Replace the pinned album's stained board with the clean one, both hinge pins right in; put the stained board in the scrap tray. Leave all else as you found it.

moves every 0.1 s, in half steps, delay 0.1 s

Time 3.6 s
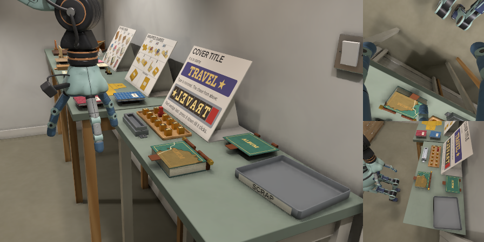C519 R454565416500600501452500588142t500418647i571541647m429541647e373471418

hold
B504500500
B514498500
B529496500
B542495500
B552494500
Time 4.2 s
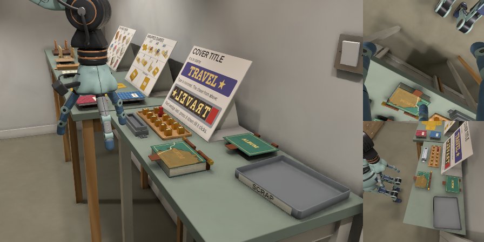C519 R464565420500600501452500588142t500418647i571541647m429541647e383471422

B558493499
B559493499
B557493500
B553493500
B544494500
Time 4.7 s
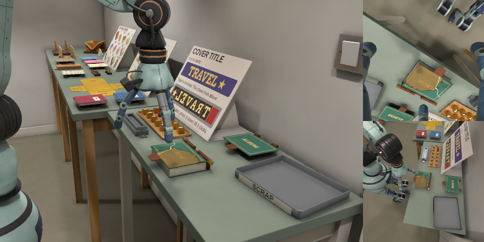C519 R494565432500600501452500588142t500418647i571541647m429541647e412471434

B532496500
B518498500
hold
hold
R502498501500518500500t500503500i497498500m503498500 B500500500
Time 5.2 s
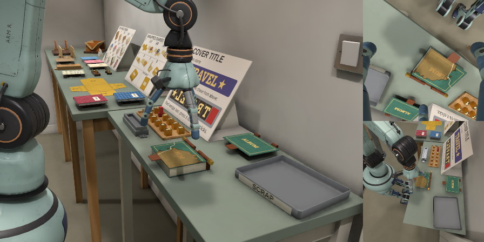C519 R502565436500600501452500588142t500418647i571541647m429541647e421471437

R510500507500538500500t500512500i490494500m510494500
R517502510500550500500i490494500m510494500
R516500509500556500500t500510499i491495499m509495499
R513500510500558500500t500507499i491495499m509495499
R514500511500558500500t500506500i490495500m510495500
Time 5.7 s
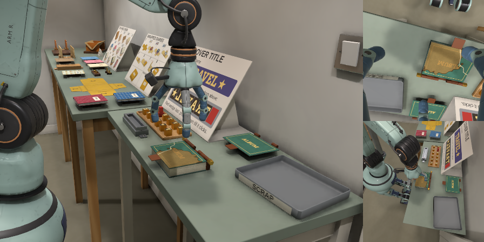C519 R506565438500600500497500600118t500432646i558533647m442533647e425471437

R517500510500556500500t500506500i489494500m511494500
R516500509500558500500t500506500i489494500m511494500
R516500509501558498500t500507500i490494500m510494500
R516500509501560498500t500508500i490494500m510494500
R514500511500558500500t500508500i490494500m510494500
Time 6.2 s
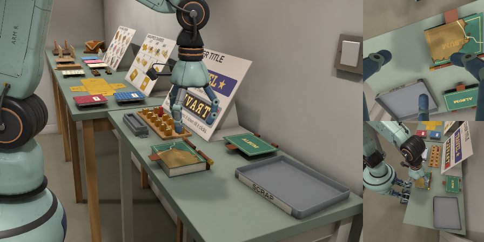C519 R510565441500600501550499587088t500443646i542525647m458525647e429472438

R516500512500558500500t500509500i490494500m510494500
R517500510500558500500t500509500i490494500m510494500
R516500509500558500500t500511500i490494500m510494500
R516500509500558500500t500512500i490494500m510494500
R514502511500558500500t500512500i496497500m504497500
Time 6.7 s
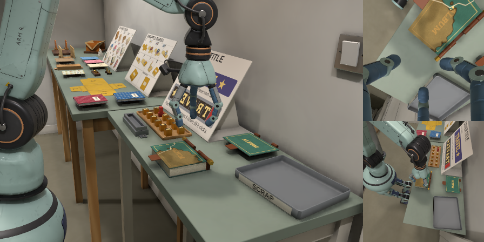C519 R514565444500600500588500547055t500458646i528516647m472516647e433473438

R514510511498558499500t500512500i496498500m504498500
R514522511498558499500t500505500i499499500m501499500
R516546509501556498500t500505498i489494496m511494496
R514570508501548498500t500504500i499500500m501500500
R508576506500532500500t500507498i493496497m507496497
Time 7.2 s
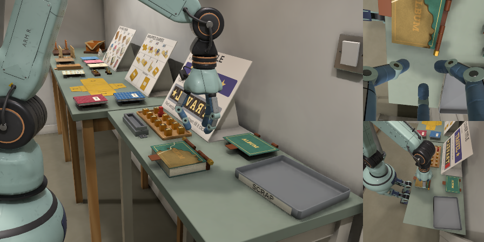C519 R518575447500600500600500496035t500469645i520512645m480511645e440476439

R503566502500514500500t500513496i487493494m513493494
R500538500501504498500t500500501i500500501m500500501
R498512499t500497502i507504503m493504503
hold
hold
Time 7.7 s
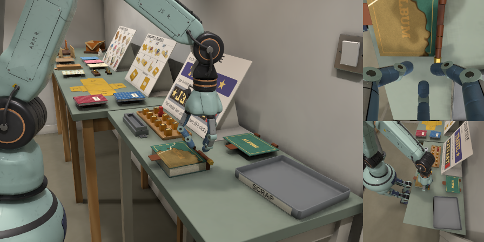C519 R519584447500600500599500490035t500473646i521513646m479513646e444477440

R520516500t500504501i498498501m502498501
R538532499t500504500i496498500m504498500
R541542498t500505500
R531544498t500503499i496498499m504498499
R516540499t500507497i491495496m509495496
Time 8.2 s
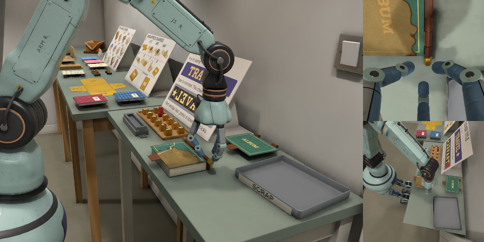C519 R526592446500600500599500490029t500477646i519511646m481511646e454482440

R506534499t500502499i497498499m503498499
R500520500t500499501i502501501m498501501
Rt500497502
hold
hold
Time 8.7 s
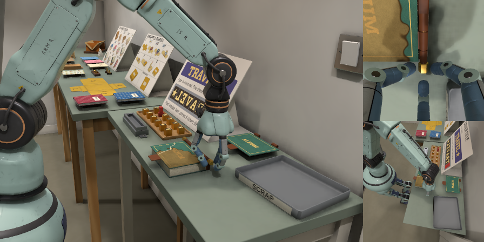C519 R527597446500600500599500490027t500478647i519511646m481511646e456484441

R499500502t500512500i491494500m509494500
Rt500503499i496498499m504498499
R499500502t500504500i497498500m503498500
Rm505497500
Rt500499500m503498500
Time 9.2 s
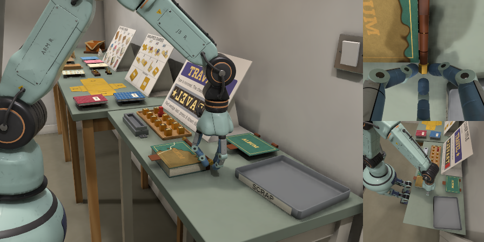C519 R527597447500600500599500490018t500483647i515509647m486508647e456484441

Rt500499500m504497500
Rt500503499i496498498m503499498
Rt500507497i492495496m506497496
Rt500505500i496497500m501500500
Rt500499500i500499500m500500501
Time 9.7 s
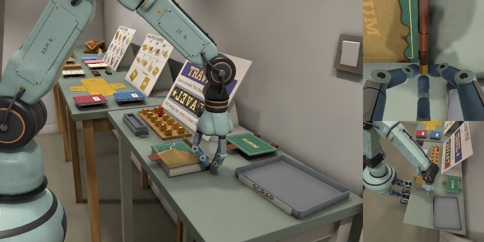C519 R527597447500600500599500490009t500486646i512508646m493504644e456484441

Rt500502499i496496498m502498499
Rt500506496i491494494m508495495
Rt500508496i491494494
Ri491494495m506497497
Ri492493495
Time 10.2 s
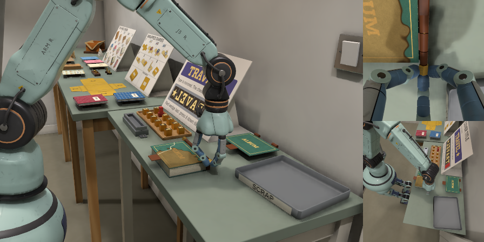C519 R527597447500600500599500490005t500486645i511508645m497502643e456484441

Rt500505498i494494496m502499499
Rt500504499i496494497m500500501
R501500498
R504500495m501500500
R506500489
R508500483
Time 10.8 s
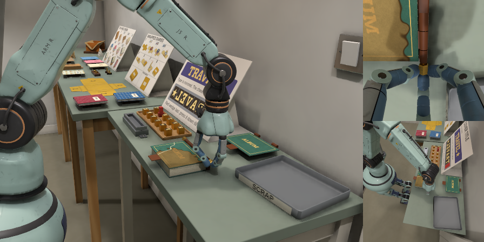C519 R528597446500600500599500490006t500486646i512508645m496502644e457484440

R511500476
R512502474m502499498
R510502473t500505498i495494497
R509502474
R509502482
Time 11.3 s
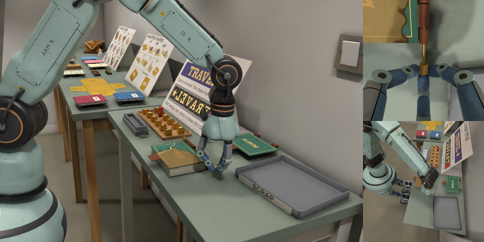C519 R530597439500600500599500490006t500486646i512508646m497502643e459485438

R507502488i495493497
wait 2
R500500500
hold
Rt500504498i496495497m501499499
R500498500t500501499i499498499m500499500
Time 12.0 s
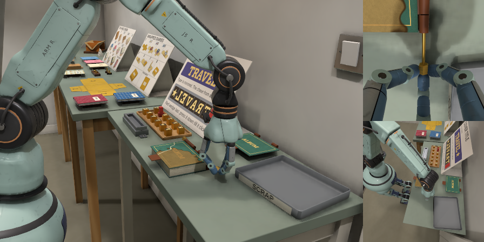C519 R531597437500600500599500490006t500486646i512507646m497502643e460485438

R500492500t500499500i501501500m499501500
R500482500t500497500i503502500m497502500
R500472500t500495500i504502500m495503500
R500458500t500486500i512506500m484509503
R498452503500498500500t500490500i510505500m483510503
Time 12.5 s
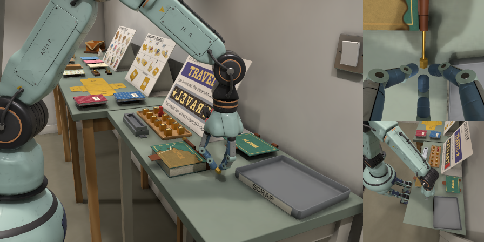C519 R531591437501600500599499490018t500479646i517510646m491505643e457484437

R487460520500486500500m486508503
R476478539499474502500i503502501m492505502
R469490552499466502500
R467498555500464500500
R468500553502464501500m499501500
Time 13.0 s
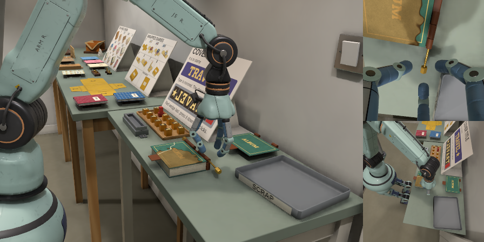C519 R525585447501600500599499514039t500473646i524514647m477514647e449480440

R466502552502464501500
R469502552500464500500m499500500
R468500553500464500500
R468500553502464501500
R466500552502464501500
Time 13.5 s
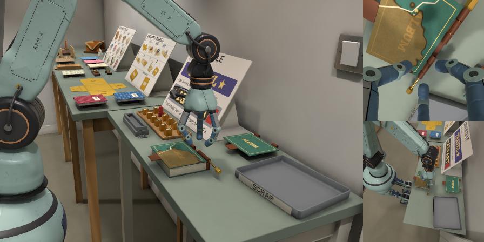C519 R516586462501600500588499547040t500473646i524514647m476514646e444478443

R468500553500464500500
R468502553500464500500
R468502553502464501500
R469500552502466501500
R472500544502470501500
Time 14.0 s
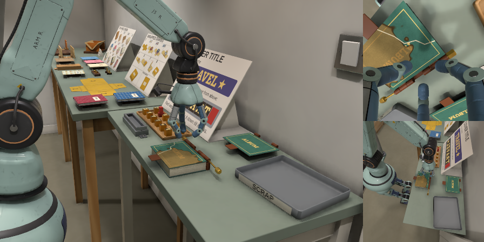C519 R507586477501600500567499574040t500473646i524514647m476514646e440477445

R479500535500476500500
R489500519500486500500
hold
R500500500
hold
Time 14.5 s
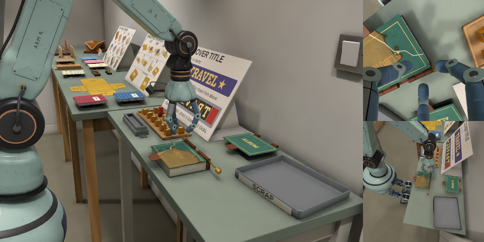C519 R504586481501600500559499581040t500473646i524514647m476514646e439476446

R502502504t500504500i495497499m504498500
R507512520
R514524538i495497500m504498500
R516534542500502500500t500500501i499499499
R514538535t500504499i495497498m506497498
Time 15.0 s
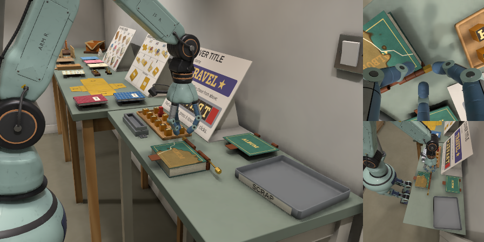C519 R506590488500600500559500580031t500476646i520512646m480512647e444479450

R507536520t500501500i498499499m502499499
R502532507t500504499i494497499m505497498
R500520500t500501500i501500500m500499500
Rt500504499i497498499m504497499
Rt500499501i503502502m497502502
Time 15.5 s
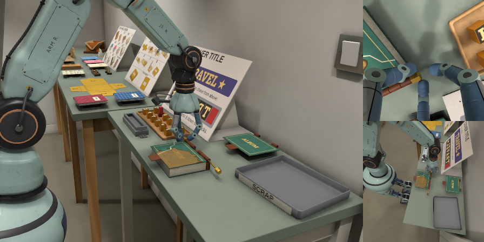C519 R507597490501600500560500580021t500480645i516509645m485508645e448482453

hold
hold
R501500498t500505500i496497500m504497500
R501500496t500503500i498499499m502499499
Rt500505498i494496497m507496497
Rt500505500i496497500m504498500
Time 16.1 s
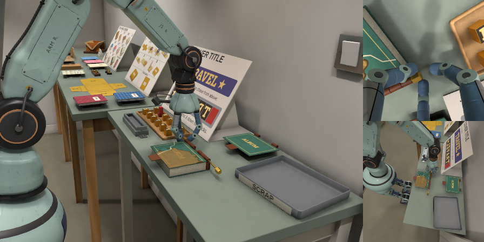C519 R507597490501600500560500580020t500482646i515509646m484509646e448482453

Ri498498501
Rt500498501i498499501m497501501
Ri496498500
Rt500504498i497499498m504497498
Rt500509497i494497496m509495496
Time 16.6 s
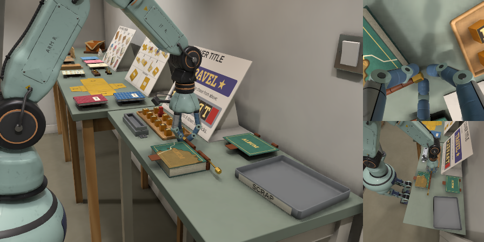C519 R507597490501600500560500580016t500482647i511506646m485509646e448482453

R500500503t500504500i499499500m503499500
R498500506t500500499i500500501
R495500514t500503498i498498500m504497498
R493500520t500507496i493496496m508494495
R491502523i492495495m509494494
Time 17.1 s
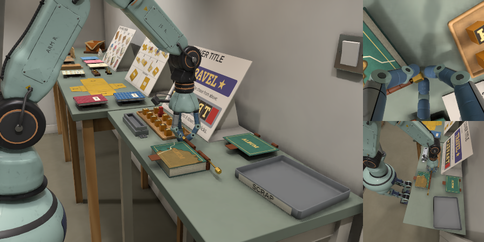C519 R507597492501600500560500580010t500485646i508504645m488508646e448482454

R488502526t500508497m508494495
R488502526i496498498
R489502524m507493496
R493502520
R496502512
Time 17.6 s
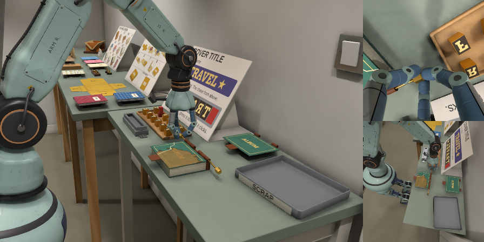C519 R504597498501600500560500580006t500486646i504503643m488508645e448483456

R498500506
R499500502
hold
hold
R500498500t500505497i497498498m506494496
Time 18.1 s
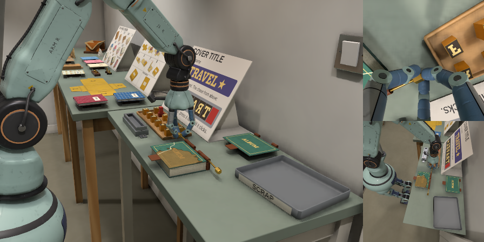C519 R503598500501600500560500580006t500486646i504503643m488508646e448483457

R500492500t500502499i499499499m502498499
R500482500t500499500i501501500m499501500
R501474496t500497500i503502500m497502500
R500468483500506500500t500495500i505503500m496502500
R497468463499516502500t500483500i518510502m485508500
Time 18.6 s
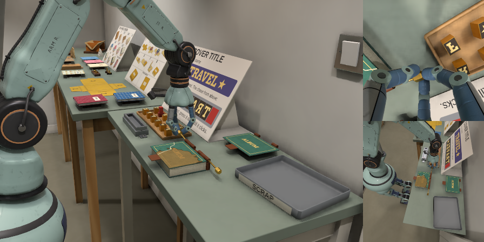C519 R503593499501600500560499580010t500484646i506504643m487509646e446481454

R497480440499524502500t500486501i518510503m488506501
R496494422499530502500i516509503m490505501
R495500416500534500500
R496502415500534500500
R495502416499534502500i502501500m499500500
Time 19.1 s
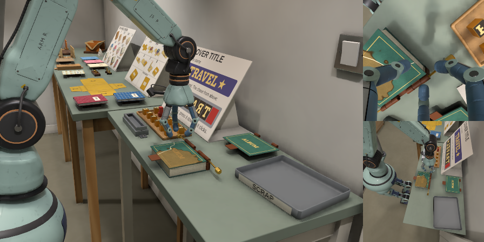C519 R502590480500600500579500562044t500469647i525515646m474516647e440476446

R495502419499532502500
R497500430497528500500
R498500449497522500500
R499500472
hold
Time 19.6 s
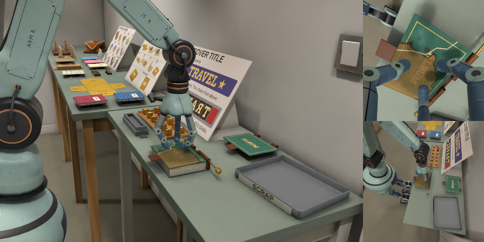C519 R501590462499600500592501540045t500469647i526515646m473516647e436475442

hold
hold
Rt500496501i504502501m496502501
Rt500475503i522512503m479512503
Rt500448497i546526498m457525498
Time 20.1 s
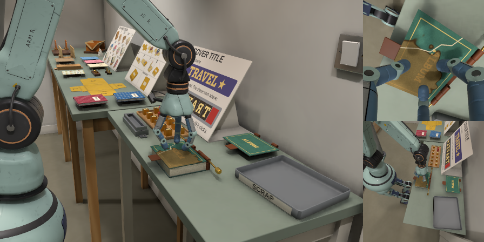C519 R501590462499600500592501540049t500467647i528516647m471516647e436475442

Rt500436486i560535485m442534486
Rt500447479i548528481m449529479
Rt500469482i530518481
hold
Rt500492493
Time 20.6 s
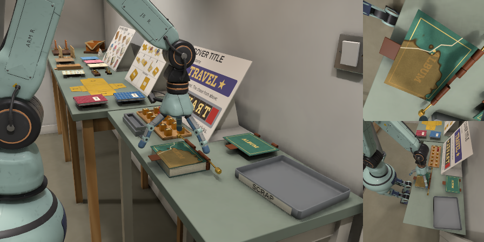C519 R501590462499600499592501540142t500398634i592553632m407553631e436475442

Rt500497496i502501498
Rt500499497
R500506500t500504503i495497503m505498503
R501528498t500505504i495497504
R504546498t500505505i495497504
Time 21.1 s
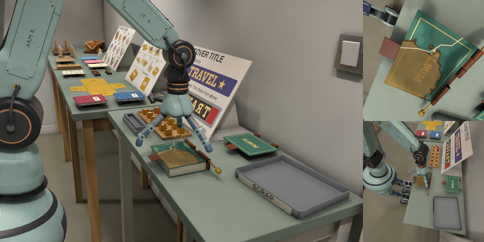C519 R502591462499600500592501540142t500394629i592554631m407554631e438475442

R503546500t500505505i495497503m504498502
R500534500t500501500i499499500m500499500
R500516500t500504502i495497504m505497504
R500504500t500501501i500500501m500499500
Rt500504503i496498503m504498503
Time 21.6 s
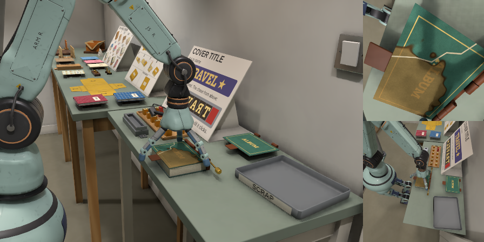C519 R502600462499600499592501540142t500400634i587550635m412551634e443477444

Rt500506504i493496504m507496504
Rt500505504i497499501m504498503
Rt500510507i490494508m511494508
Rt500509506i502501499m499501499
Rt500510507
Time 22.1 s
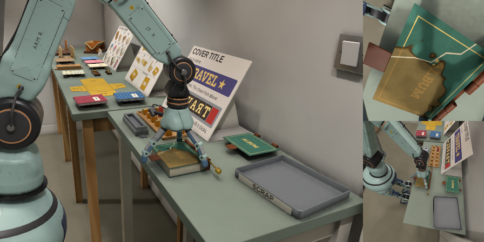C519 R502600462499600499592501540142t500408641i583547639m417547638e443477444

Rt500498499i496498502m503499502
Rt500498498i491495505m508495505
Rt500499498i490495506m509494506
Rm509495505
hold
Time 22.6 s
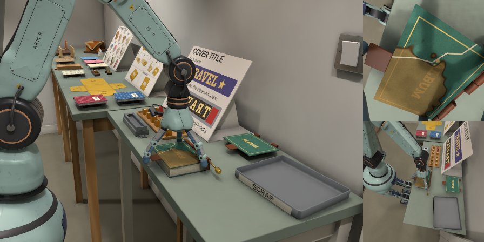C519 R502600462499600500592501540142t500412642i582546639m417546639e443477444

Ri492497504
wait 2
R498498499
R500494500
R500488500
R500484500m508498504
R500488500
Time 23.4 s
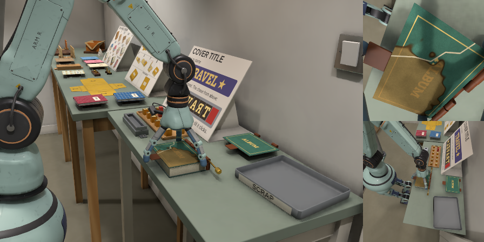C519 R502598462499600500592501540142t500412642i582545639m418545639e441476443

hold
Ri493498504
Rt500501501i494498503m506498503
hold
Rt500501501i493498503m507498503
Rt500502501m507498504
hold
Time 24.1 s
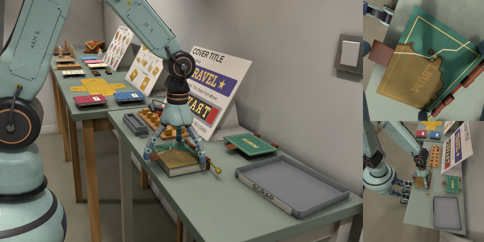C519 R502597462500600500592501540142t500413643i578544641m421544641e440476443

Rt500498498i497500501m503500501
Rt500491495i504503497m497503497
Rt500488492i508506494m493506494
Rt500489493i508506493m493506493
Rt500494496i506504495m494504495
Ri502502498m497502498
Rm499500500
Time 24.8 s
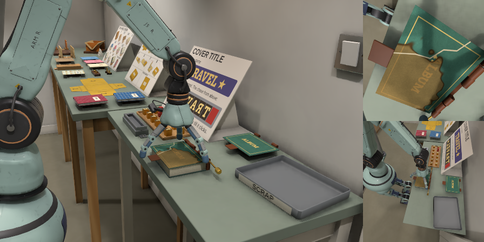C519 R502597462499600499592501540142t500400635i587550635m413550634e441476443

hold
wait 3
R498510499
R498520499
R500516500
hold
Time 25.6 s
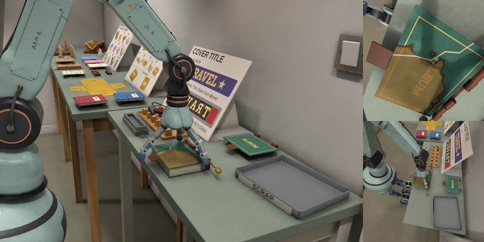C519 R502600461499600499592501540142t500400635i586550635m413550635e443477444

R498500499500502500500
hold
hold
Rt500507505i495497504m505498504
Rt500513509i490494508m510495508
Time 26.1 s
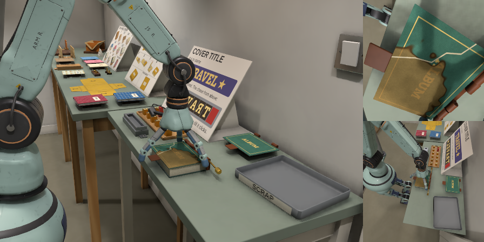C519 R502600461499600499592501539142t500401636i586550635m414550635e442477444

Rt500513509i490494509m511494509
Rt500512507i496497503m506497504
Rt500498498m505498502
Rt500499498i492496503m509495504
Rt500499499
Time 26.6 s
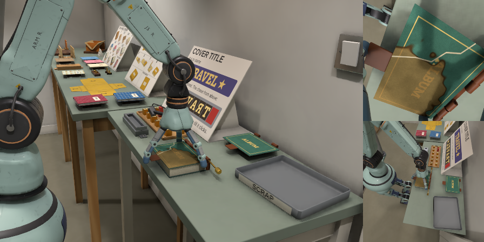C519 R502600461499600500592501539142t500411642i583547639m418547639e442477444

hold
Rt500501501
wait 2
R500498500
R500494500t500501500
R500488500
R500482500
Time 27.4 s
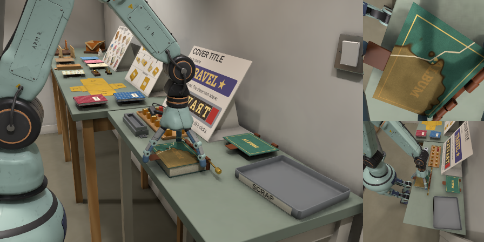C519 R502599461499600499592501540142t500411642i582545639m418545639e441477443

Rm508498504
hold
R502500501
hold
hold
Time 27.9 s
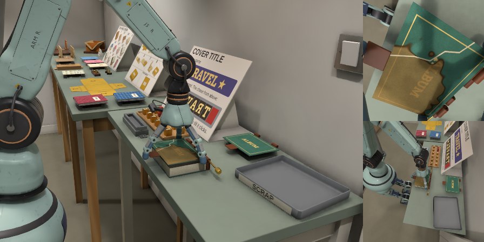C519 R502597461499600499592501539142t500411642i582545639m418545639e441476443

hold
R509480494
R526464489500498500500
R555474476500496500500
R585490463500496500500
R598500458500496500500
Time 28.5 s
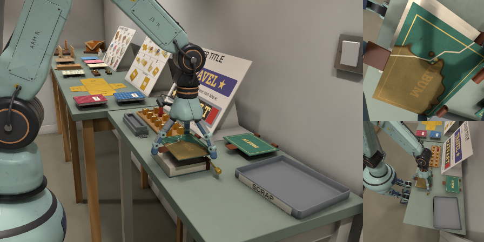C519 R513592457499600500591501542142t500411642i582545639m418545639e445478442

R601502458498496499500
R601500458498496499500
R602500456500496497500
R601502458500496497500
R600500459500494497500
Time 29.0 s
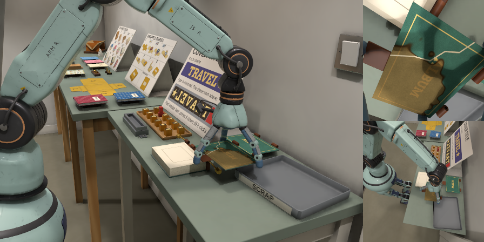C519 R541592445499600500589501545142t500411642i582545639m418545640e465489440

R602500456500494497500t500502501
R601500455498496499500
R601502458498496499500
R593504462500496497500
R571516471
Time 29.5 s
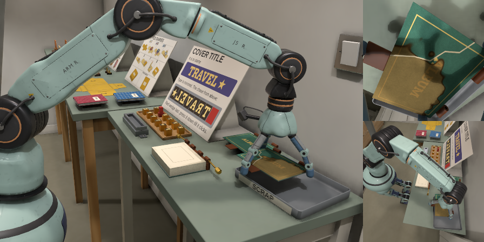C519 R568592434499600499587501550142t500411642i582545639m418545639e484509434

R543528482500498497500
R519520494
R506506499i492498504
Rm508499504
hold
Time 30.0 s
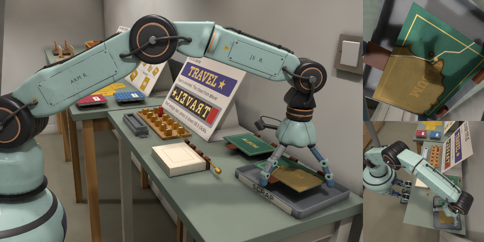C519 R574596431500600499586500550142t500411642i582545639m418545639e489516433

R502500501
R508500509m508498504
R515504516
R516512515
R513518510
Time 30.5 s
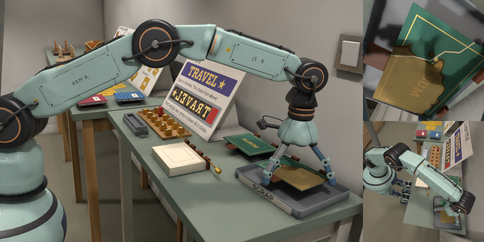C519 R577597434500600499586500550142t500411642i582545639m418546640e491520434

R508522503
R502522501
R503516502
R505512504
hold
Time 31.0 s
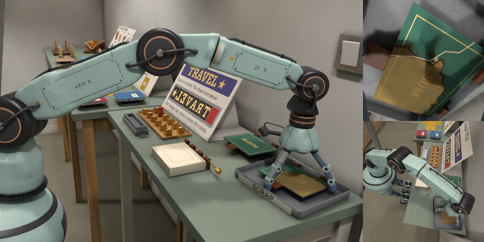C519 R578602435500600499586500550142t500411642i582545639m418546640e493524434

hold
hold
hold
R503500500t500501500i494499503m506498503
R504500501i498500501m502499501
R503500502t500499499i501501499m499501499
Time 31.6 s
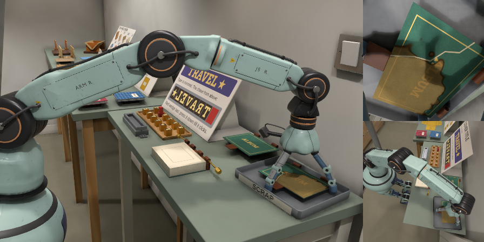C519 R579602435500600499586500550142t500411642i582545639m418546639e493524434

R503496502t500496498i503502498m497502498
R503484502t500494496i505503496m496503496
R503472502t500491494i506504495m496504495
R499456504i502502498m497503497
R495446514t500495497i500501499m499502498
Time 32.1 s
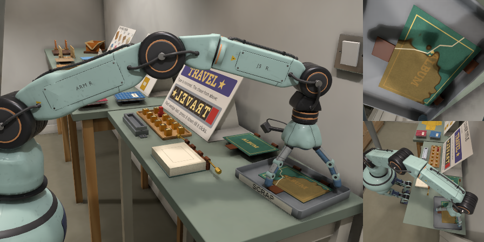C519 R579596436500600499586500550142t500402636i588549634m413549635e493524434

R481458546500502500500
R470480580500504500500i499501500
R465494598499506502500
R461502603500506503500
R461504603502506501500
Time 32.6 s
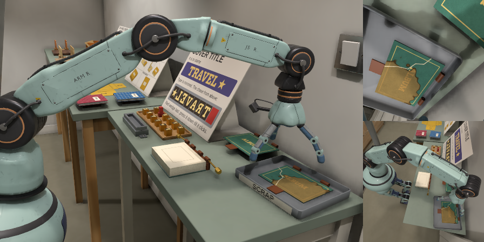C519 R571591456500600499588501547142t500400635i586550635m414550635e487515444

R462502599502506501500
R463502600502506501500
R465502598502506501500
R468502586
R476502567500502500500
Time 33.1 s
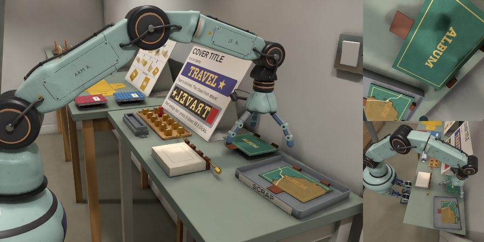C519 R561591482499600499591501542142t500400635i586550635m414550635e481511455

R485502536500502500500
hold
R500500500
hold
R500504500
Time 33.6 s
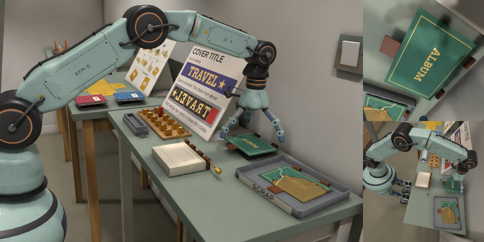C519 R559592487499600499591501541142t500400635i586550635m414550635e480511458

R500524500
R500546500
R500548500
R500534500
R500518500
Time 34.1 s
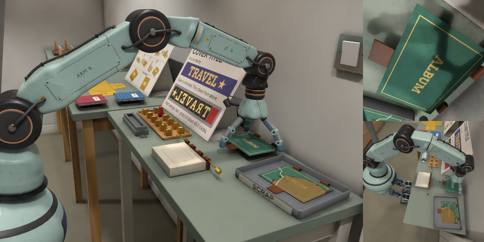C519 R560601487499600499591501541142t500400635i586550634m414550635e482514458

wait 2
R500500500
Rt500506505i495497505m505497505
Rt500512509i490494509m510494509
Rt500513508i490494508
Rt500513508i497498502m505497504
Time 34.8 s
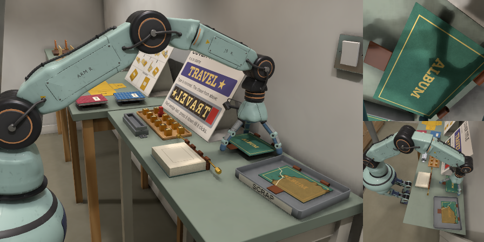C519 R560602487499600499591501541142t500408641i583548639m417547639e482514458

Rt500500499i494498502m505498502
Rt500500499i491496504m509496504
Ri490495505
Ri491496505
Rm508497504
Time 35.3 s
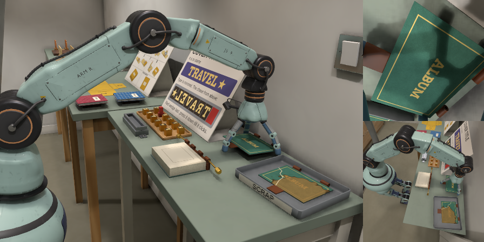C519 R560602487499600499591501541142t500411642i582546639m418546639e482514458

hold
Rt500502501
hold
R500498500m508498504
R500494500i491498504
R500488500i492498504
R500484500
R500488500
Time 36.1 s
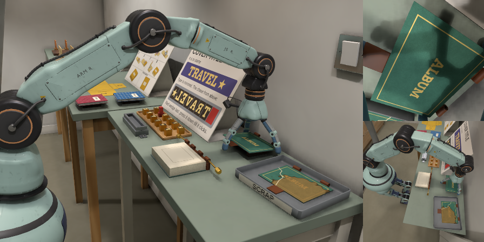C519 R560599487499600499591501541142t500411642i582546639m418546639e482514458

hold
hold
hold
R497478498
R489460494500502500500
R462462484
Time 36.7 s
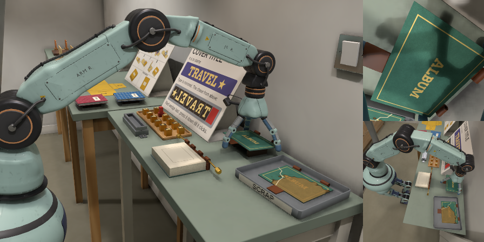C519 R559596487499600499591501541142t500411642i582546639m418546639e480511457

R433478473501500498500
R413488463
R407494458501500498500
R404498459
R405500460500500500500
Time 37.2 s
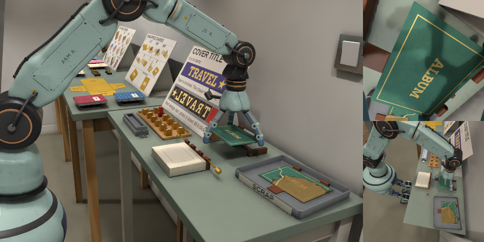C519 R539591478501600501591498541142t500411642i582546639m418546639e462490451

R404500459501500498500
R404498459m509498504
R404498459498500499500
R407500458498500499500
R408502459500500500500m508498504
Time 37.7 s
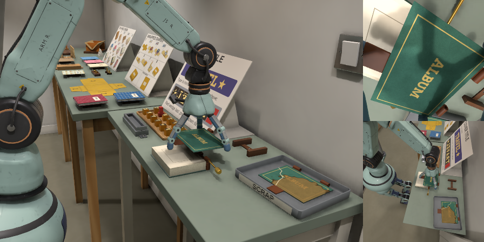C519 R513591467504600501591496541142t500411642i582546639m418546639e442477444

R411506462500502500500
R437522474500502500500
R468534486500500500500
R489526494
R498508499i491499504
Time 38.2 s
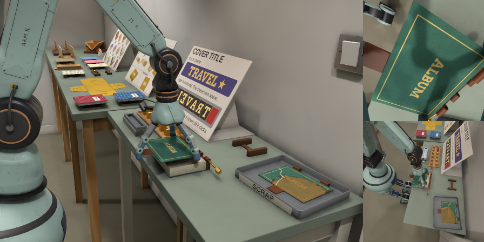C519 R497597459505600501591494540142t500411642i582546639m418546639e434474441

hold
hold
Ri492498504m508499504
hold
R506500502
R518500509m509498504
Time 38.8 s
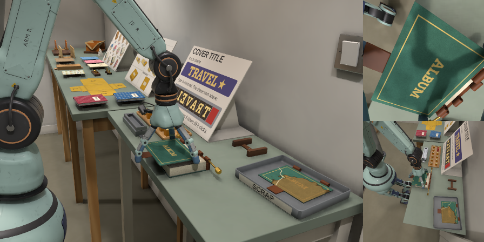C519 R497597459505600501591495540142t500411642i582547639m418547639e434474441

R524500511
R524502511500498500500
R517506508
R509510504t499501500
R504510501
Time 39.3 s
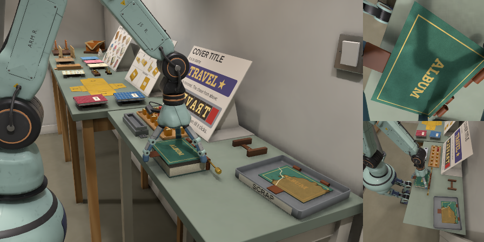C519 R502598462505600501591495541142t500411642i582547639m418546639e439476443

R502510501
R500508500
R500506500t499501501
R500504500t499501501
Rt499501501
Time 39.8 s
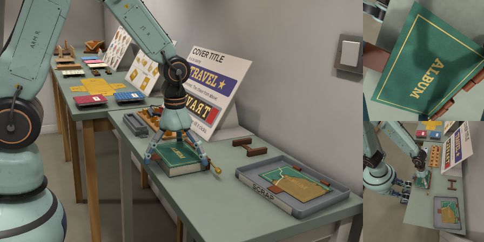C519 R503600462505600501591495541142t500411642i582547639m418546639e441476443

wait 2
Rt500501500i496499502m504499502
Rt500500499i500500501m500500501
Rt500498498i502501498m498501498
Rt500495497i503502497m497502497
Rt500492495i505503495m495503495
Rt500492495
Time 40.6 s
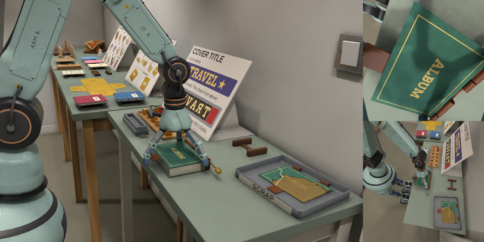C519 R502600462505600501591495541142t500407639i585548636m415548637e441476443

Rt500494496i502502498m498502498
hold
R500494500t500498499m501500500
R500484500
R507474490503500502500
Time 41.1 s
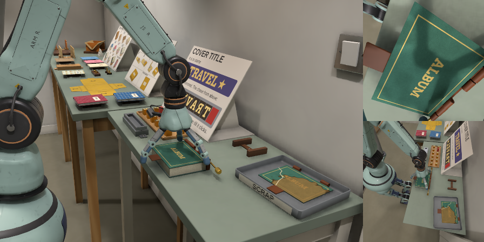C519 R502599462505600501591495541142t500400635i587550634m413550635e439476443

R519466474508502506500
R533470455513502512500
R547482433520500517500
R544504438519500514500
R526532465510500507500
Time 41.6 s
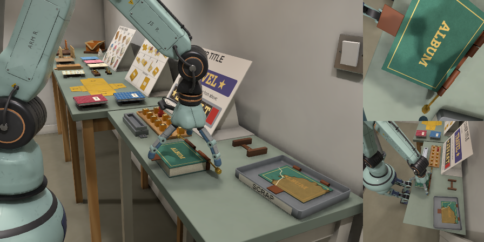C519 R511593450495599515592499540142t500400635i587550634m414550635e446478439

R508538489
R501520498500500500500
hold
hold
hold
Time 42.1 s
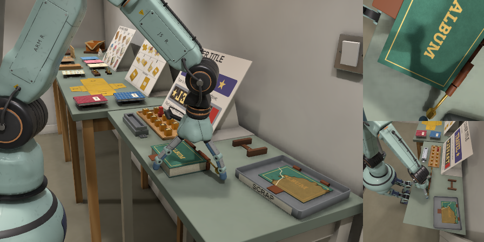C519 R512598448493598516592499540142t500400635i587550634m414550635e451480438

R497500510
R497498518
R496494519
R494492518
R490492520
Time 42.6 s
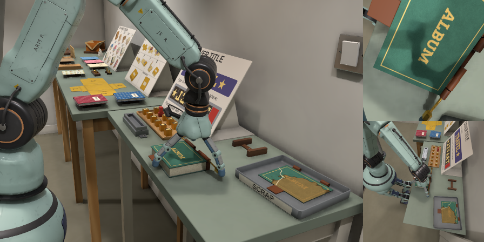C519 R511597452494598516592499540142t500400635i587550634m414549635e449479439

R491494523
R489496524
R488496526
R489498529
R491498526
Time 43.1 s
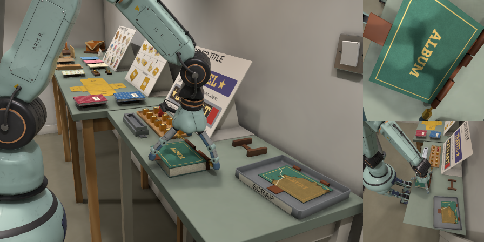C519 R508596459494599516592499540142t500400635i587550634m414549635e446478441

R491500518
R493500512
hold
R498500503
R499500502
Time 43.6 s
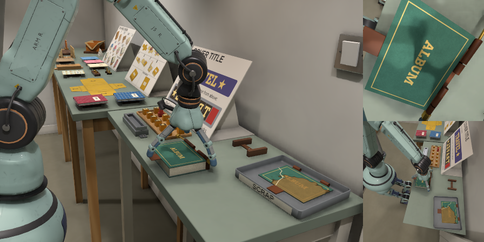C519 R507596462494598516592499540142t500400635i587550634m412550634e446478441

hold
Rm502501501
R500496497494498498500
R502490494488498496500
R501486496483498492500m502500501
R495486506482498491500m500499500
R481488539480498490500
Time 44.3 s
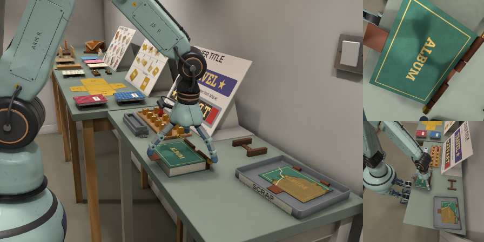C519 R507594461497600507591500541142t500400635i587550634m414551635e442477442

R470490570478500489500
R464496583477500491500
R467508575479500492500
R479526549486500492500
R491538518492500497500
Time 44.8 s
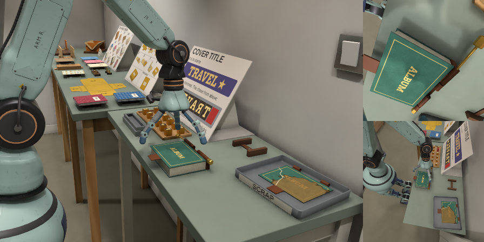C519 R499594478506599487591500542142t500400635i587550634m414550635e440477449

R501526498
R508506486500500500500
R507494480
R506492482
R509492482i499499501
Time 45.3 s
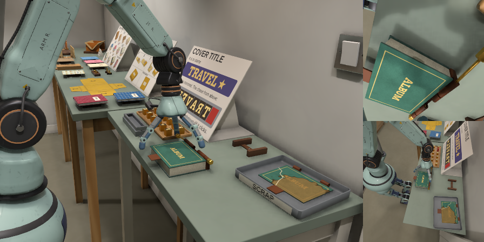C519 R500597476507599485591500542142t500400635i588551634m414550635e441478449

R511494478
R512496474
R510498473
R511498476
R511498476
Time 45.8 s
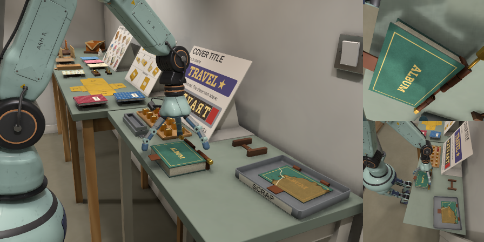C519 R503596470507599485591500542142t500400635i587550634m414550635e441477447

R509500482
R505500486
hold
R501500498
Ri498500501
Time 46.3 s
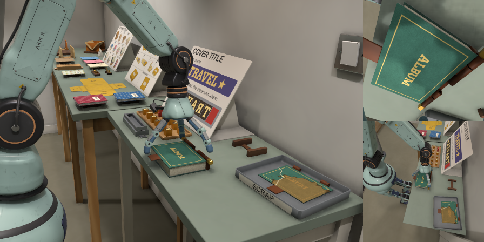C519 R505596466507599484591500542142t500400635i588550634m414550635e441477446

hold
R500496500i497500501
R494480508500502500500
R488460516502504501500i497500502
R477436518506502502500i499500501
R466420515512502504500
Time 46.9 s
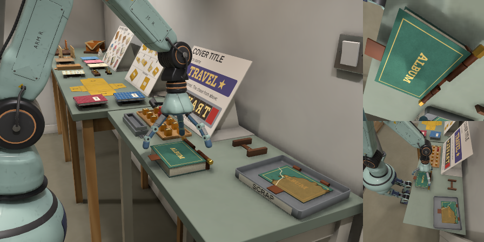C519 R503590468507599485591500541142t500400635i586550635m414550635e436475444

R457412511515502506500i501500499
R457414508516500509500
R464422508514500508500
R472440507511500506500
R485466504506500505500
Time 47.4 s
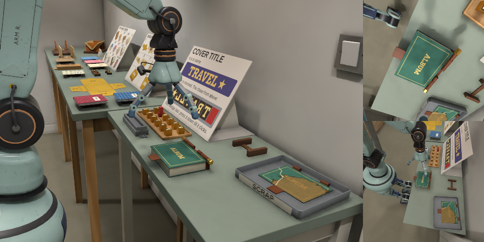C519 R492567471502600498592499540142t500400635i586550635m414550635e419470436

R494490501
hold
hold
hold
hold
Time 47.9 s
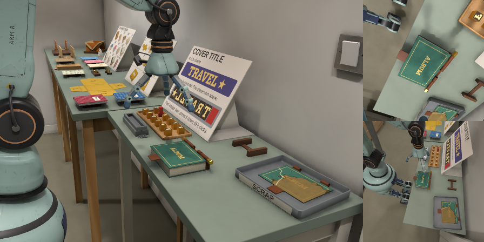C519 R491565472500600500592500540142t500400635i586550635m414550635e419470435

hold
hold
hold
hold
hold
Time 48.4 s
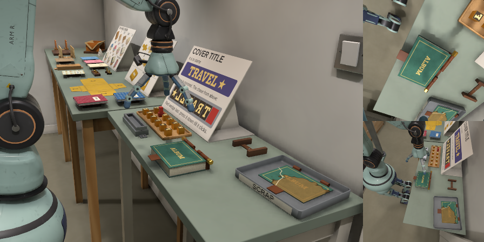C519 R491565472500600500592500540142t500400635i586550635m414550635e419470435

hold
hold
hold
hold
hold
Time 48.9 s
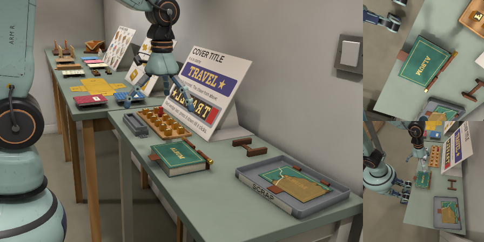C519 R491565472500600500592500540142t500400635i586550635m414550635e419470435

done
